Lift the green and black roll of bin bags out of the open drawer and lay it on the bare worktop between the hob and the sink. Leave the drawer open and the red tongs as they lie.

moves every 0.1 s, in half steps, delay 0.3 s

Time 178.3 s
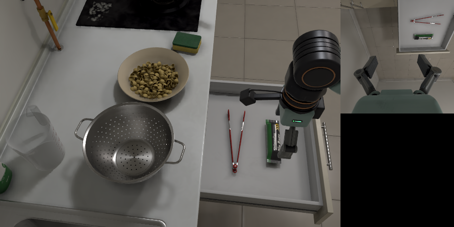C556 R551655339500600500514500599096e622621326

hold
B500497503
B500489512
B501479524
B501468536
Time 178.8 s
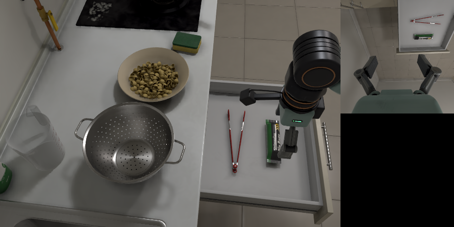C556 R551655338500600500514500599096e622621326

B502458546
B503450555
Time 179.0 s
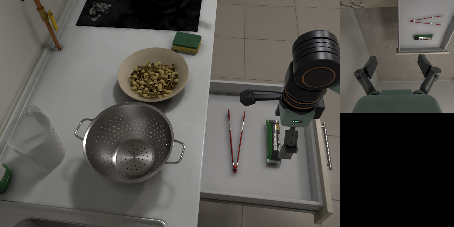C556 R551655338500600500512500599096e623621327

B504442564
B504439568
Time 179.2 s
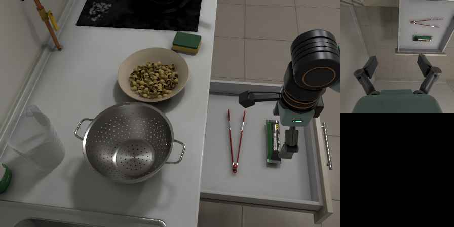C556 R551655339500600500506500600096e623621331

B505434574
B505433575
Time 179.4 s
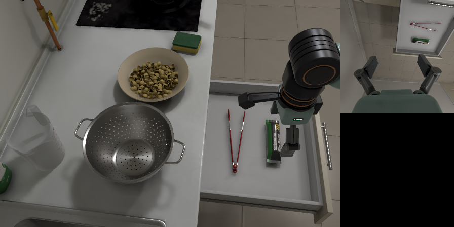C556 R550655340500600500497500600096e623621338

B505432576
B505434573
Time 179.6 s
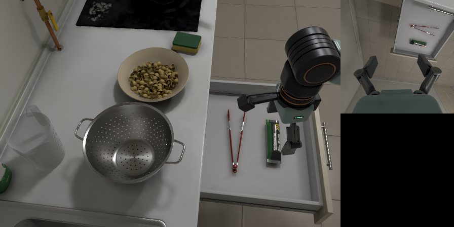C556 R550655341500600500487500599096e622621346

B505439568
B504444563
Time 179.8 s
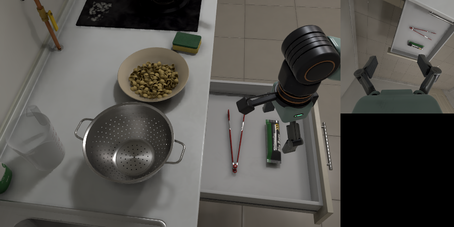C556 R549655342500600500475500597096e620621355

B503451556
B502460545
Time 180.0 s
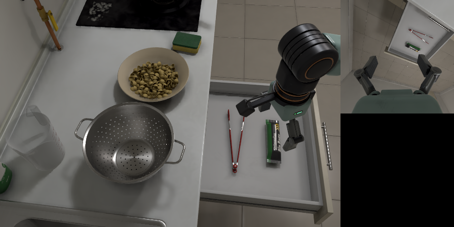C556 R548655343500600500465500594096e618621364

B502468536
B501478525
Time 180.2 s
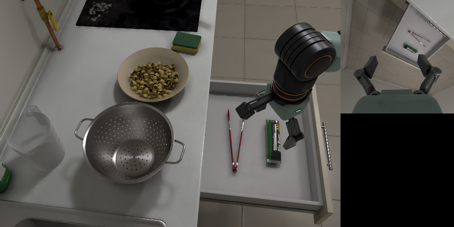C556 R547655344500600500456500590096e614621371

B500489512
hold
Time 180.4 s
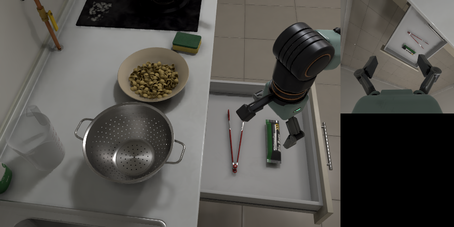C556 R546655344500600500450500587096e611621376

hold
hold
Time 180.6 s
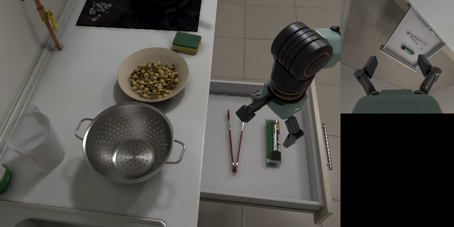C556 R546655344500600500448500585096e609621379

hold
R500502502500500500482
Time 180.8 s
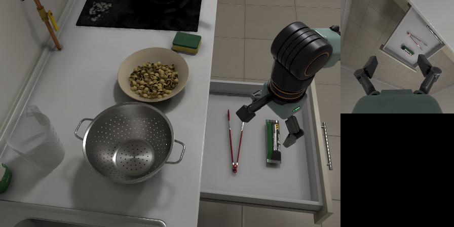C556 R546655344500600500448500585096e609621380

R506510508500498500500
R513522520500496500500
R523540535500490500500
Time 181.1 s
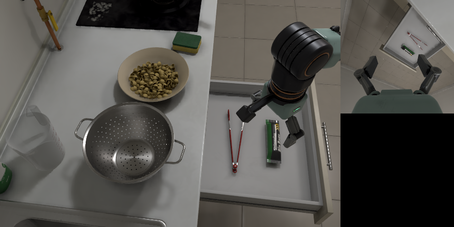C556 R546655344500600500448500585096e609621380

R529554547500486500500
R534564553500482500500
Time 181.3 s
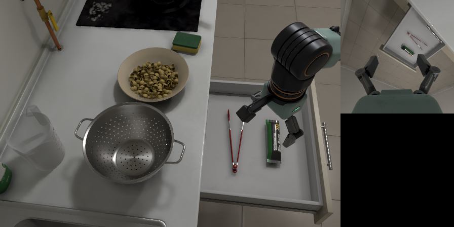C556 R546655345500600500447500585090e610621380

R538568557500478500500
R540570561500474500500
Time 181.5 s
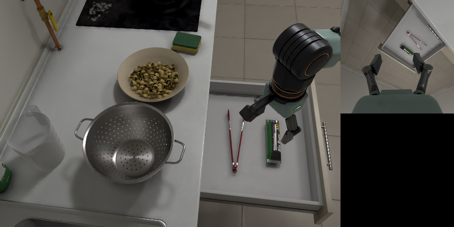C556 R549659348500600500444500583078e613623383

R540570561500472500500
R540572561502472500500
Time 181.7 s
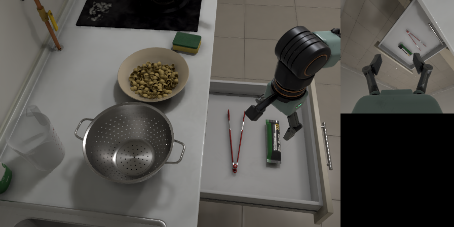C556 R552666354500600500439500579078e619627387

R540572561502470502500
R538570559500470502500
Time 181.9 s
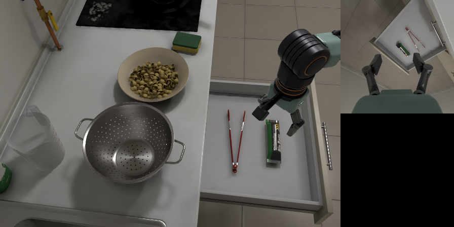C556 R557674360500600499432501573078e625630392

R540570561500470500500
R540570561500470500500
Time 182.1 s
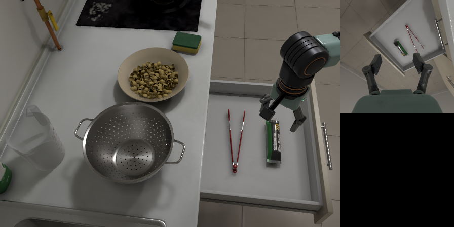C556 R561682367501600500424501565078e631632395

R540572561502470502500
R540570561502470502500
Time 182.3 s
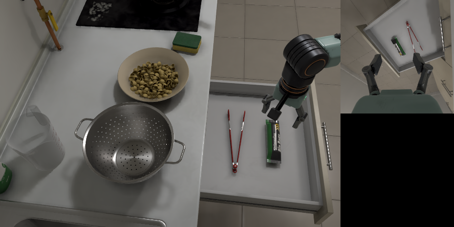C556 R564688372500600500419500558078e638633399

R538572559500472500500
R536576557500474500500
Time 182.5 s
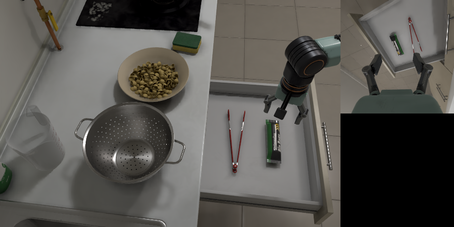C556 R570697380501600499411501546078e643634401

R532578553502476502500
R529576541502480502500
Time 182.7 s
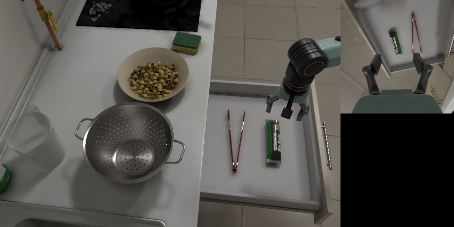C556 R574705387500600500406500535078e648634402

R517568529502486502500
R510554516502490502500
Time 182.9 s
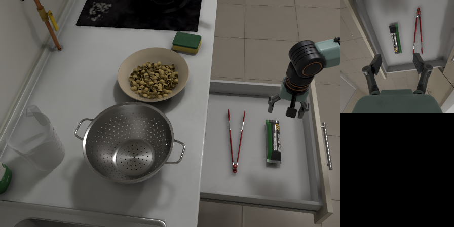C556 R578713393501600499403501526078e650634403

R504534506
R502518502500498500500
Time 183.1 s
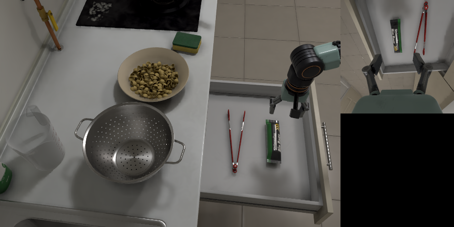C556 R581722398501600499402501518078e651634403

hold
hold
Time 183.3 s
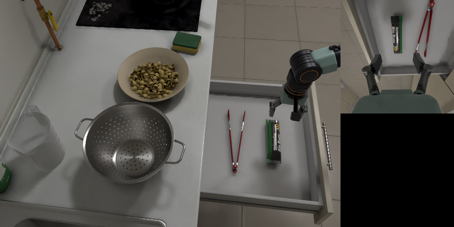C556 R582728400500600500401500514078e650634403

hold
hold
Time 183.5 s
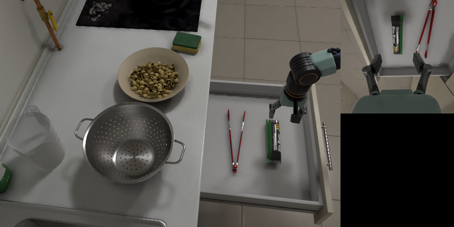C556 R583731400500600500401500513078e649634403

R498508500e500508500
R500522500e500522500
R500534500e502536500
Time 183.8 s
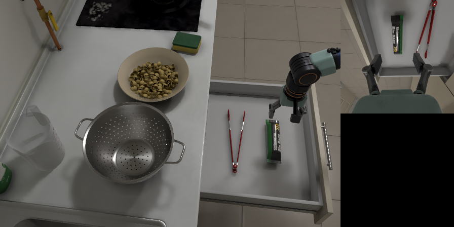C556 R583731400500600500401500513078e649634403

R500544500e498542500
R500554500e492542500
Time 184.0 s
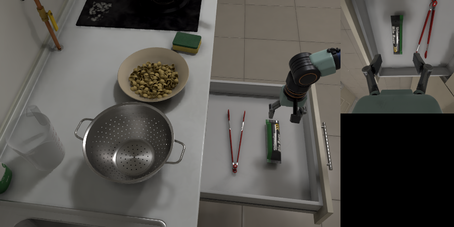C556 R582731400500600500401500513078e648634403

R500552500e494540500
R500542500e500540500
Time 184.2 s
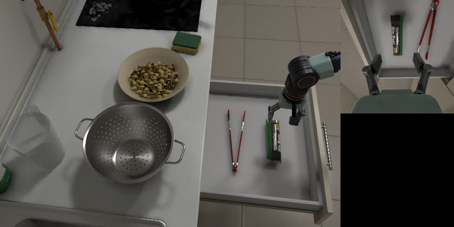C556 R583735400500600500401500513078e648638403

R500536500e504540500
R500538500e502540500
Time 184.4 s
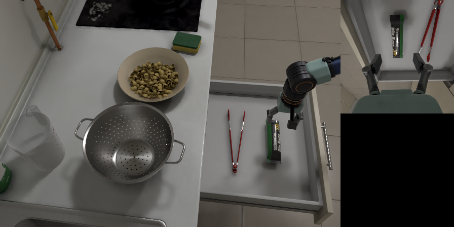C556 R583741400500600500401500513078e648643403

R500542500e500542500
R500542500e500542500
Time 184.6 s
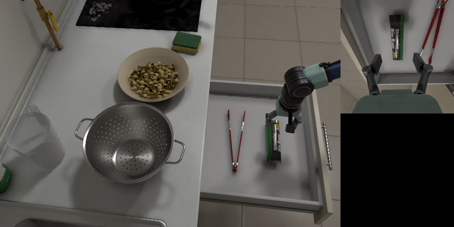C556 R582746400500600500401500513078e647647403

R500540500e502542500
R500538500e504542500
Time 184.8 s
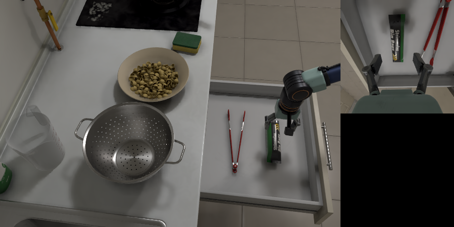C556 R583750400500600500401500513078e647652403

R500530500e508542500
R500516500e508526500
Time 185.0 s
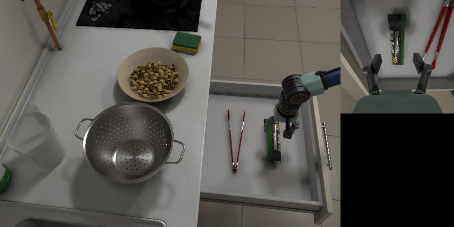C556 R583755400500600500401500513078e647656403

hold
hold
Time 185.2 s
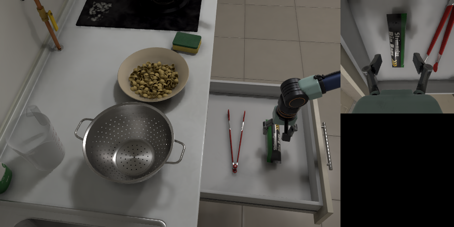C556 R582759400500600500401500513078e648661403

hold
hold
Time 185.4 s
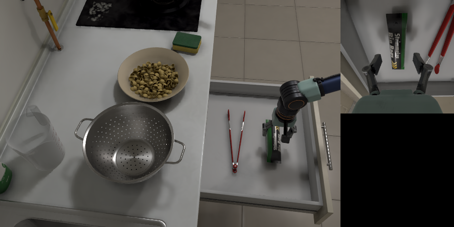C556 R583761400500600500401500513078e649664403

R500514504
R502530508
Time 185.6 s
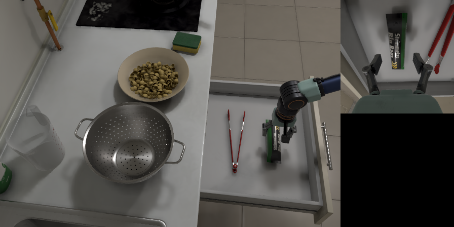C556 R582761400500600500401500513078e649664403

R502548510
R502560510
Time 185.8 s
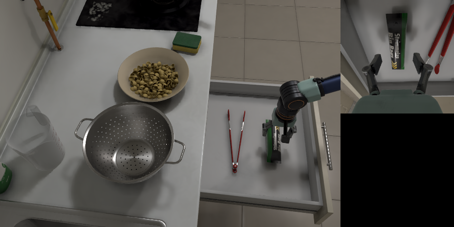C556 R583761400500600500401500513078e649664403

R500550506502502502500
R500534502502502502460
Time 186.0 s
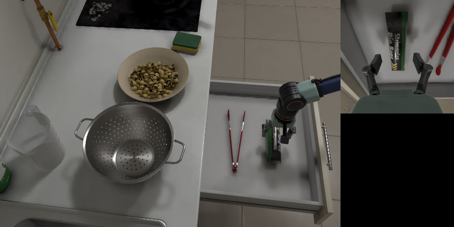C556 R583764401500600500401500513078e647664403

R502518498
R500508500
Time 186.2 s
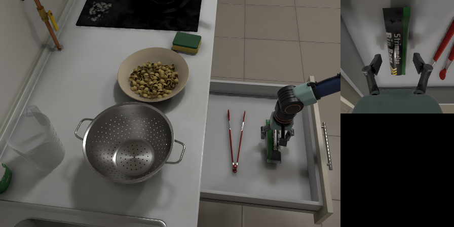C556 R583771402500600500401501513078e641664403

R500502500
hold
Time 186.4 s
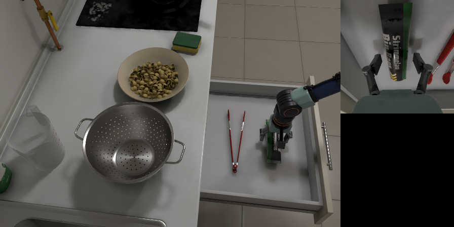C556 R583775402500600500401500514078e638663403

hold
hold
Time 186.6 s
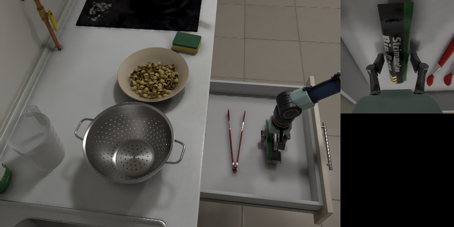C556 R583776402500600500401500514061e637663403

hold
R500482500
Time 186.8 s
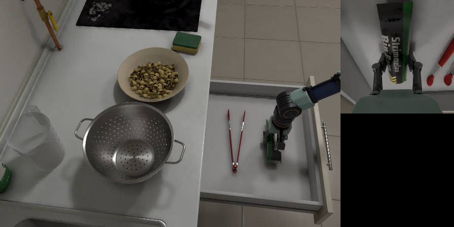C556 R583776402500600500401500514049e637663403

R500462500
R500436500
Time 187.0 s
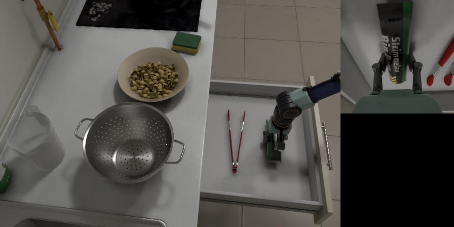C556 R583776402500600500401500514049e637663403

R498414500
R500398500
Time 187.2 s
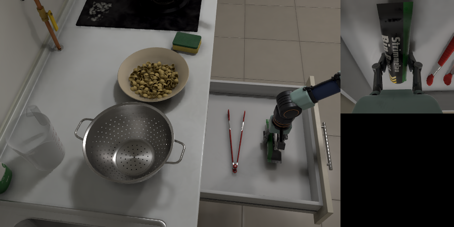C556 R583774402500600500401499514049e639663403

R498394500
R490396502
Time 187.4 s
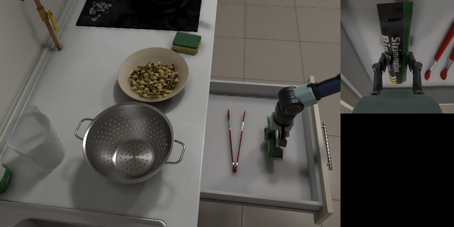C556 R583768402499600500401499514049e645664403

R482396505
R472396509
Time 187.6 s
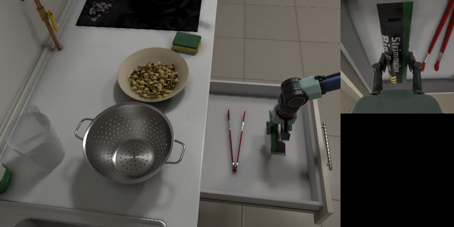C556 R583759402499600500401499514049e652664403

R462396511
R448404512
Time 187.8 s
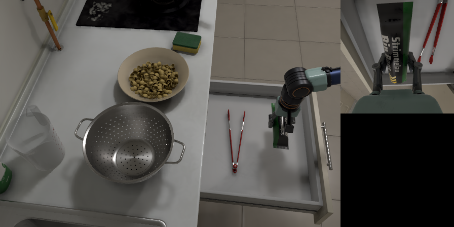C556 R582745403499600500401499514049e656664403

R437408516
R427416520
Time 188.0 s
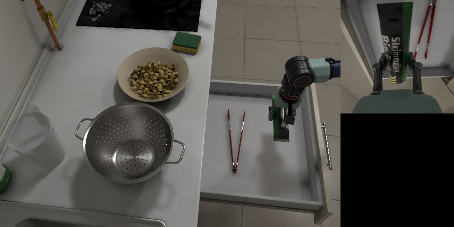C556 R580734403499600500401499514049e656664403

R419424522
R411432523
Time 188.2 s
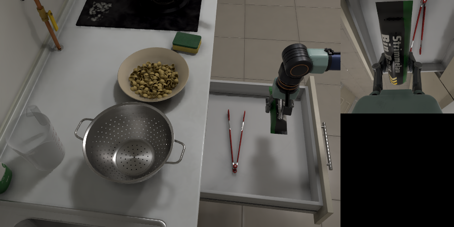C556 R574723405499600500401499514047e651664403

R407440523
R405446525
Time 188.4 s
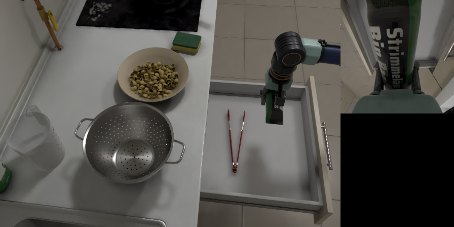C556 R567714407499600500401499514038e644664403

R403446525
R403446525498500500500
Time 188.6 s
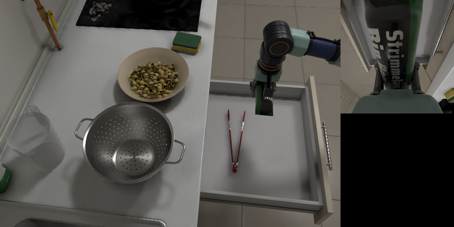C556 R558707409499600500401499514038e633663404

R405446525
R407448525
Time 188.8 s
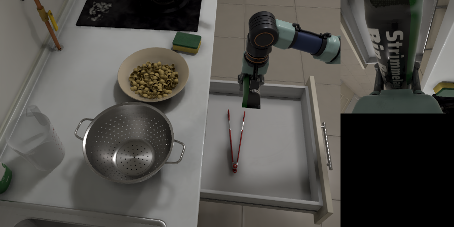C556 R548701412500600500401500514038e622660405

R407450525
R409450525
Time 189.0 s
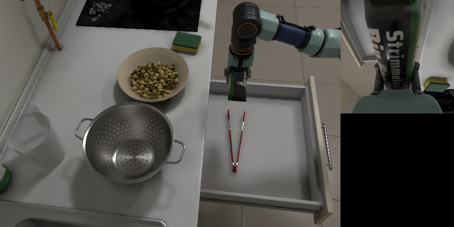C556 R537696415500600500401500514038e611655407

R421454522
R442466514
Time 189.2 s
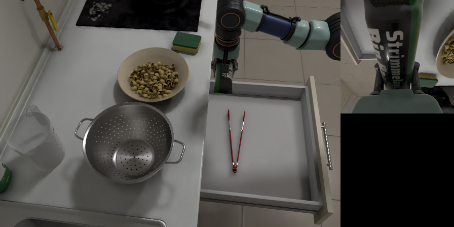C556 R527690417501600499401501514039e601649409

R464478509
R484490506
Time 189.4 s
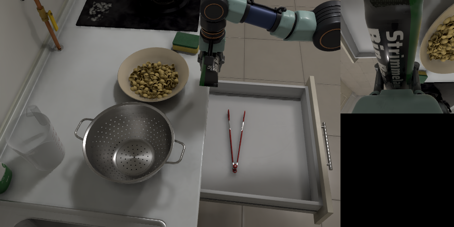C556 R517685420501600499401501514039e591641411

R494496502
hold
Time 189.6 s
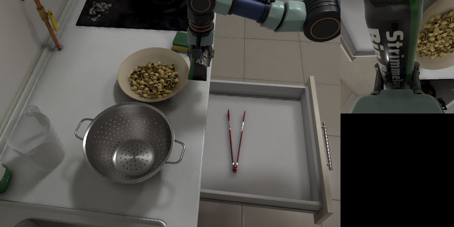C556 R510681422501600499401501514039e585635412

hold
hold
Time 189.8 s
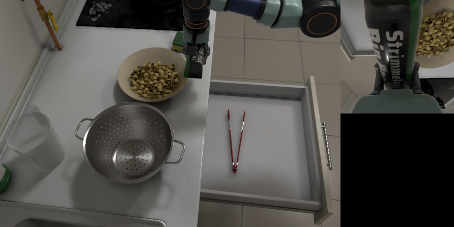C556 R508680423500600499401500514039e583633412

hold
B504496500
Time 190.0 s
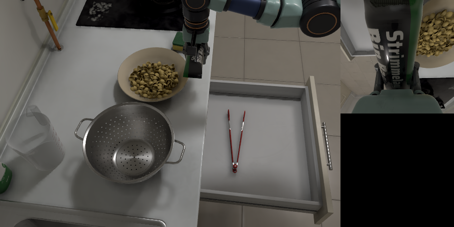C556 R508680422500600500401500514039e583633412

B510489500
B517481500
B524473500
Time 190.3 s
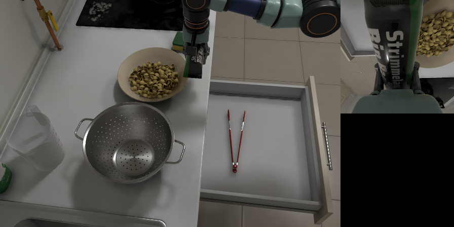C556 R508680422500600500401500514039e583633412

B531466500
B536460500
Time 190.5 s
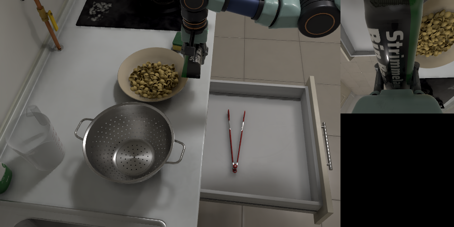C556 R507680423500600500401500514039e581633413

B540456500
B543453501
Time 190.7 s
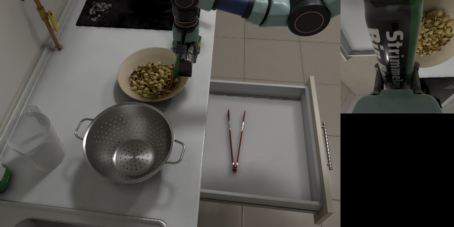C556 R499680425500600500401500514039e574633415

B544451501
B545449500
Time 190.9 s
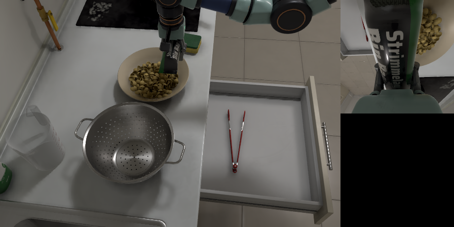C556 R488680428500600500401500514039e563633418

B545450500
B543452500
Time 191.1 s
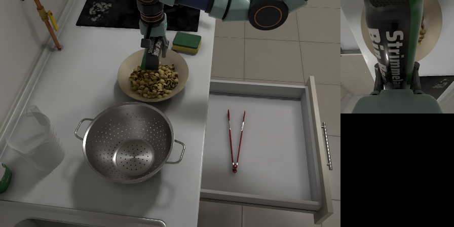C556 R474680432500600500401500514039e550633422

B540456500
B535461500
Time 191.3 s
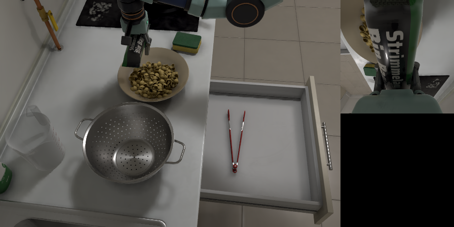C556 R460680436500600500401500514039e536633426

B531466501
B525473501
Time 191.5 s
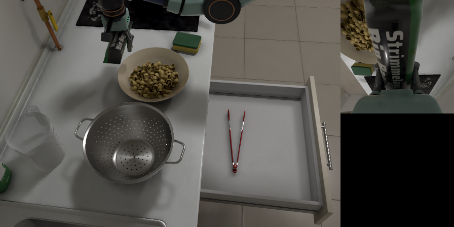C556 R446680440500600500401500514039e522633430

B518481500
B511488500
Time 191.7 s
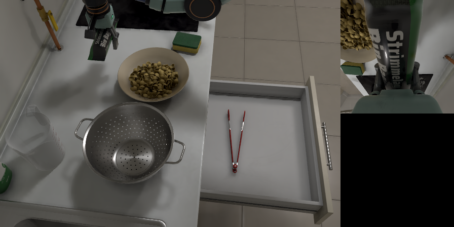C556 R435680444500600500401500514039e510633433

hold
hold
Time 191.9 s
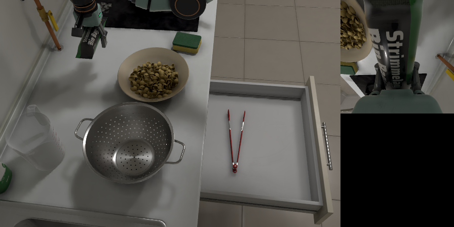C556 R427680446500600500401500514039e502633436

hold
hold
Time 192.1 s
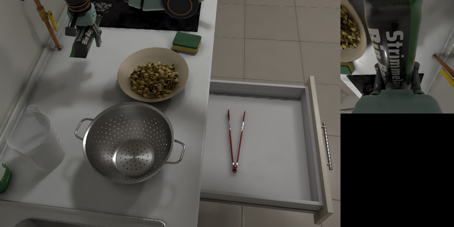C556 R423680447500600500401500514039e498633437

hold
R500502500
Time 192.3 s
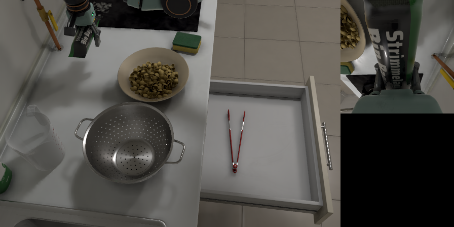C556 R423680447500600500401500514039e498633437

R500514500
R500532500
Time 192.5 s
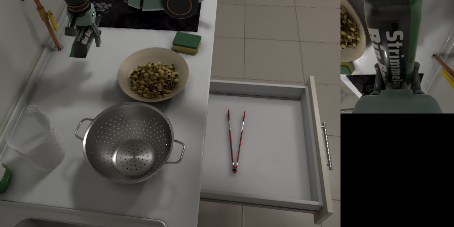C556 R423680447500600500401500514039e498633437

R500556500
R500574500
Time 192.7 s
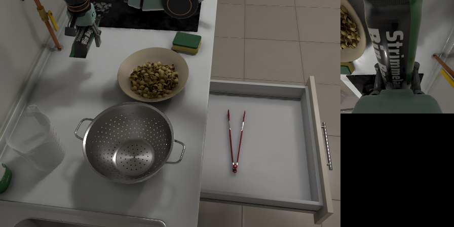C556 R423680447500600500401500514039e498633437

R500582500
R500576500
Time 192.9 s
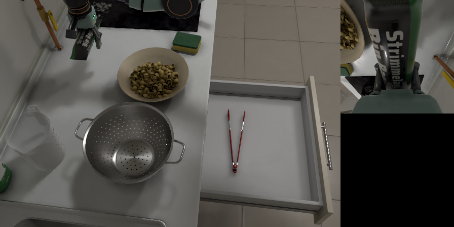C556 R423684447500600500401500514039e499633437

R500560500
R498538500
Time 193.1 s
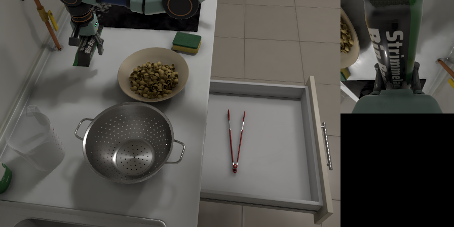C556 R423692447501600500401501514039e499633437

R498518500
R498504500
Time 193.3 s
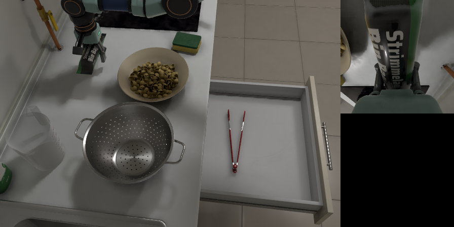C556 R423701447501600500401501514039e498633437

hold
hold
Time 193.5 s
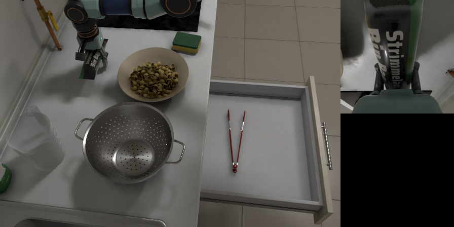C556 R423705447500600500401501514039e497632437

hold
R500502500
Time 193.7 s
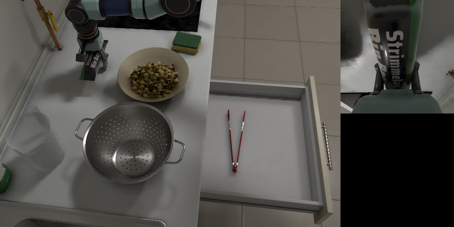C556 R423706447500600500401500514039e497632437

R500506500
R500506500
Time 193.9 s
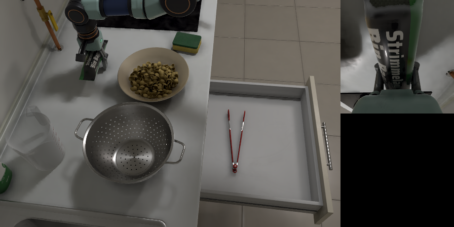C556 R423706447500600500401500514039e497632437

R500506500
R498506500
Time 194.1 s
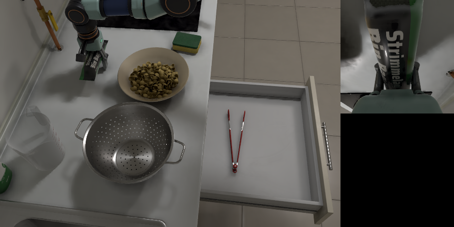C556 R423706447500600500401500514039e497632437

R500498500
hold
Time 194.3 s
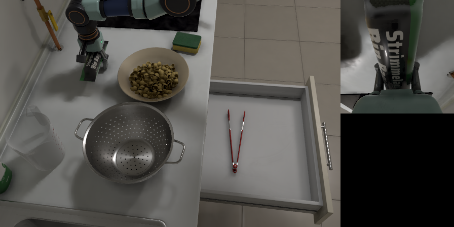C556 R423707447500600500401500514039e497631437

hold
hold
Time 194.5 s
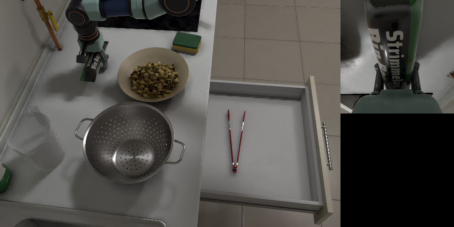C556 R423708447500600500401500514039e497631437

hold
hold
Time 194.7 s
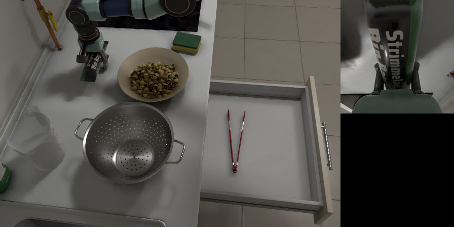C556 R424708447500600500401500514039e497631437

R498500500500500500503
hold
R500500500500500500506
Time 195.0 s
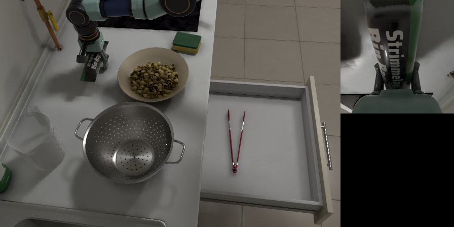C556 R423708447500600500401500514039e497632437

hold
hold
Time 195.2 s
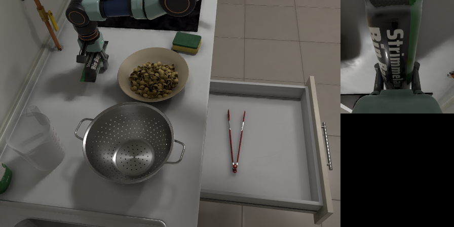C556 R423708447500600500401500514043e497631437

hold
R500500500500500500506
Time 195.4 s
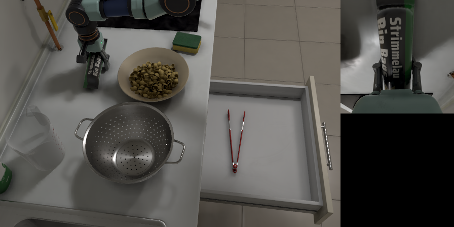C556 R423708447500600500401500514047e497631437

hold
R500500500
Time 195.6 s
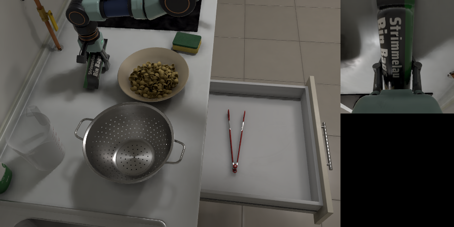C556 R423708447500600500401500514047e497631437

hold
hold
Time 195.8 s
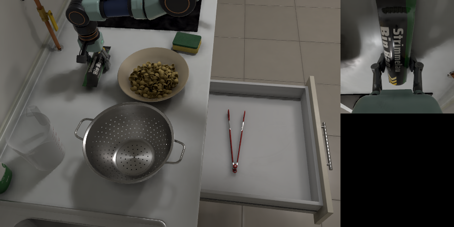C556 R423708447500600500401500514053e497631437

R500500500500500500522
hold
hold
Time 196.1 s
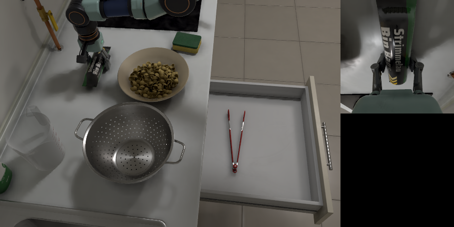C556 R423708447500600500401500514053e497631437

hold
R500492500
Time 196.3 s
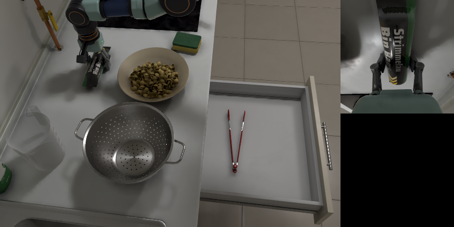C556 R423708447500600500401500514059e497631437

R500476500
R500454500
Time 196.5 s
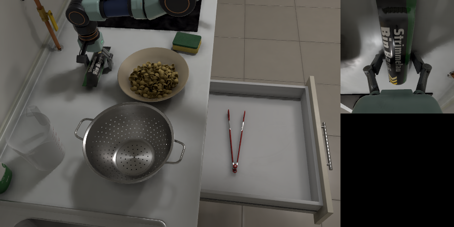C556 R423708447500600500401500514075e497631437

R500430500
R500416500
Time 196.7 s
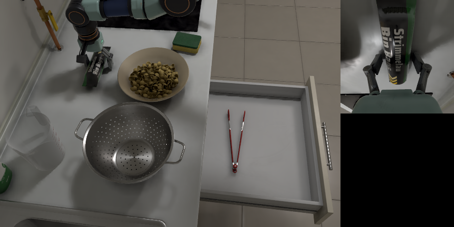C556 R423707447500600500401500514075e497632437

R500414500
R500422500
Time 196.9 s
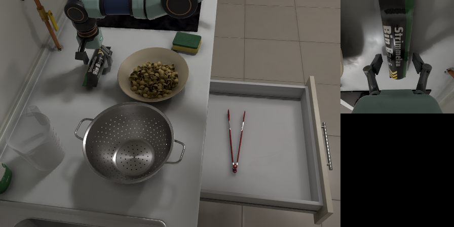C556 R423702447500600500401500514075e498633437

R500442500
R500466500
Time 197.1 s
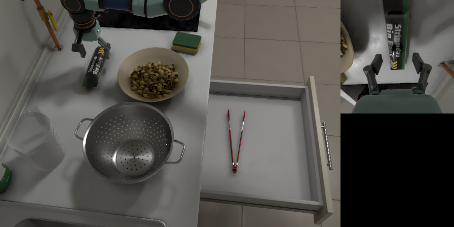C556 R423693447499600500401499514075e500634436

R500484500
hold
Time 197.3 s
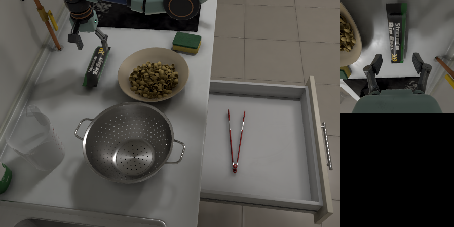C556 R423686447499600500401499514075e499634437

hold
hold
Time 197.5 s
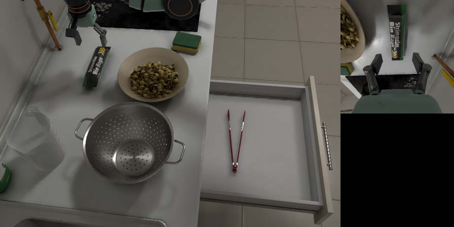C556 R423681447500600500401500514075e499633437

hold
hold
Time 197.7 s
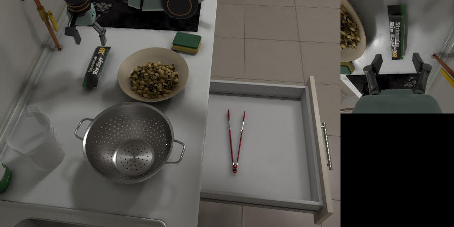C556 R423680447500600500401500514075e498633437

hold
hold
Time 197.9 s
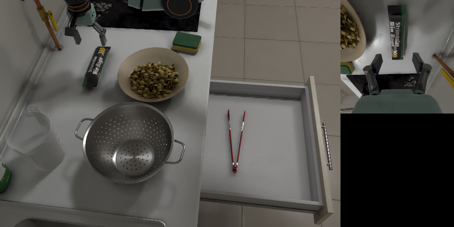C556 R423680447500600500401500514075e498633437

hold
hold
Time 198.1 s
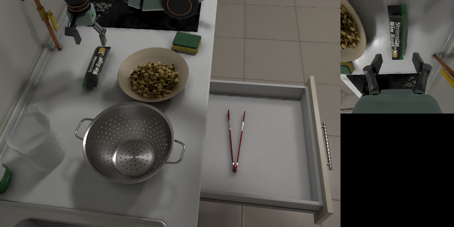C556 R423680447500600500401500514075e498633437

hold
hold
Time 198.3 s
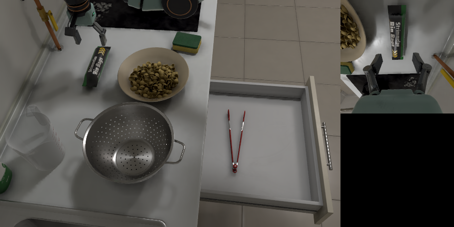C556 R423680447500600500401500514075e498633437

done
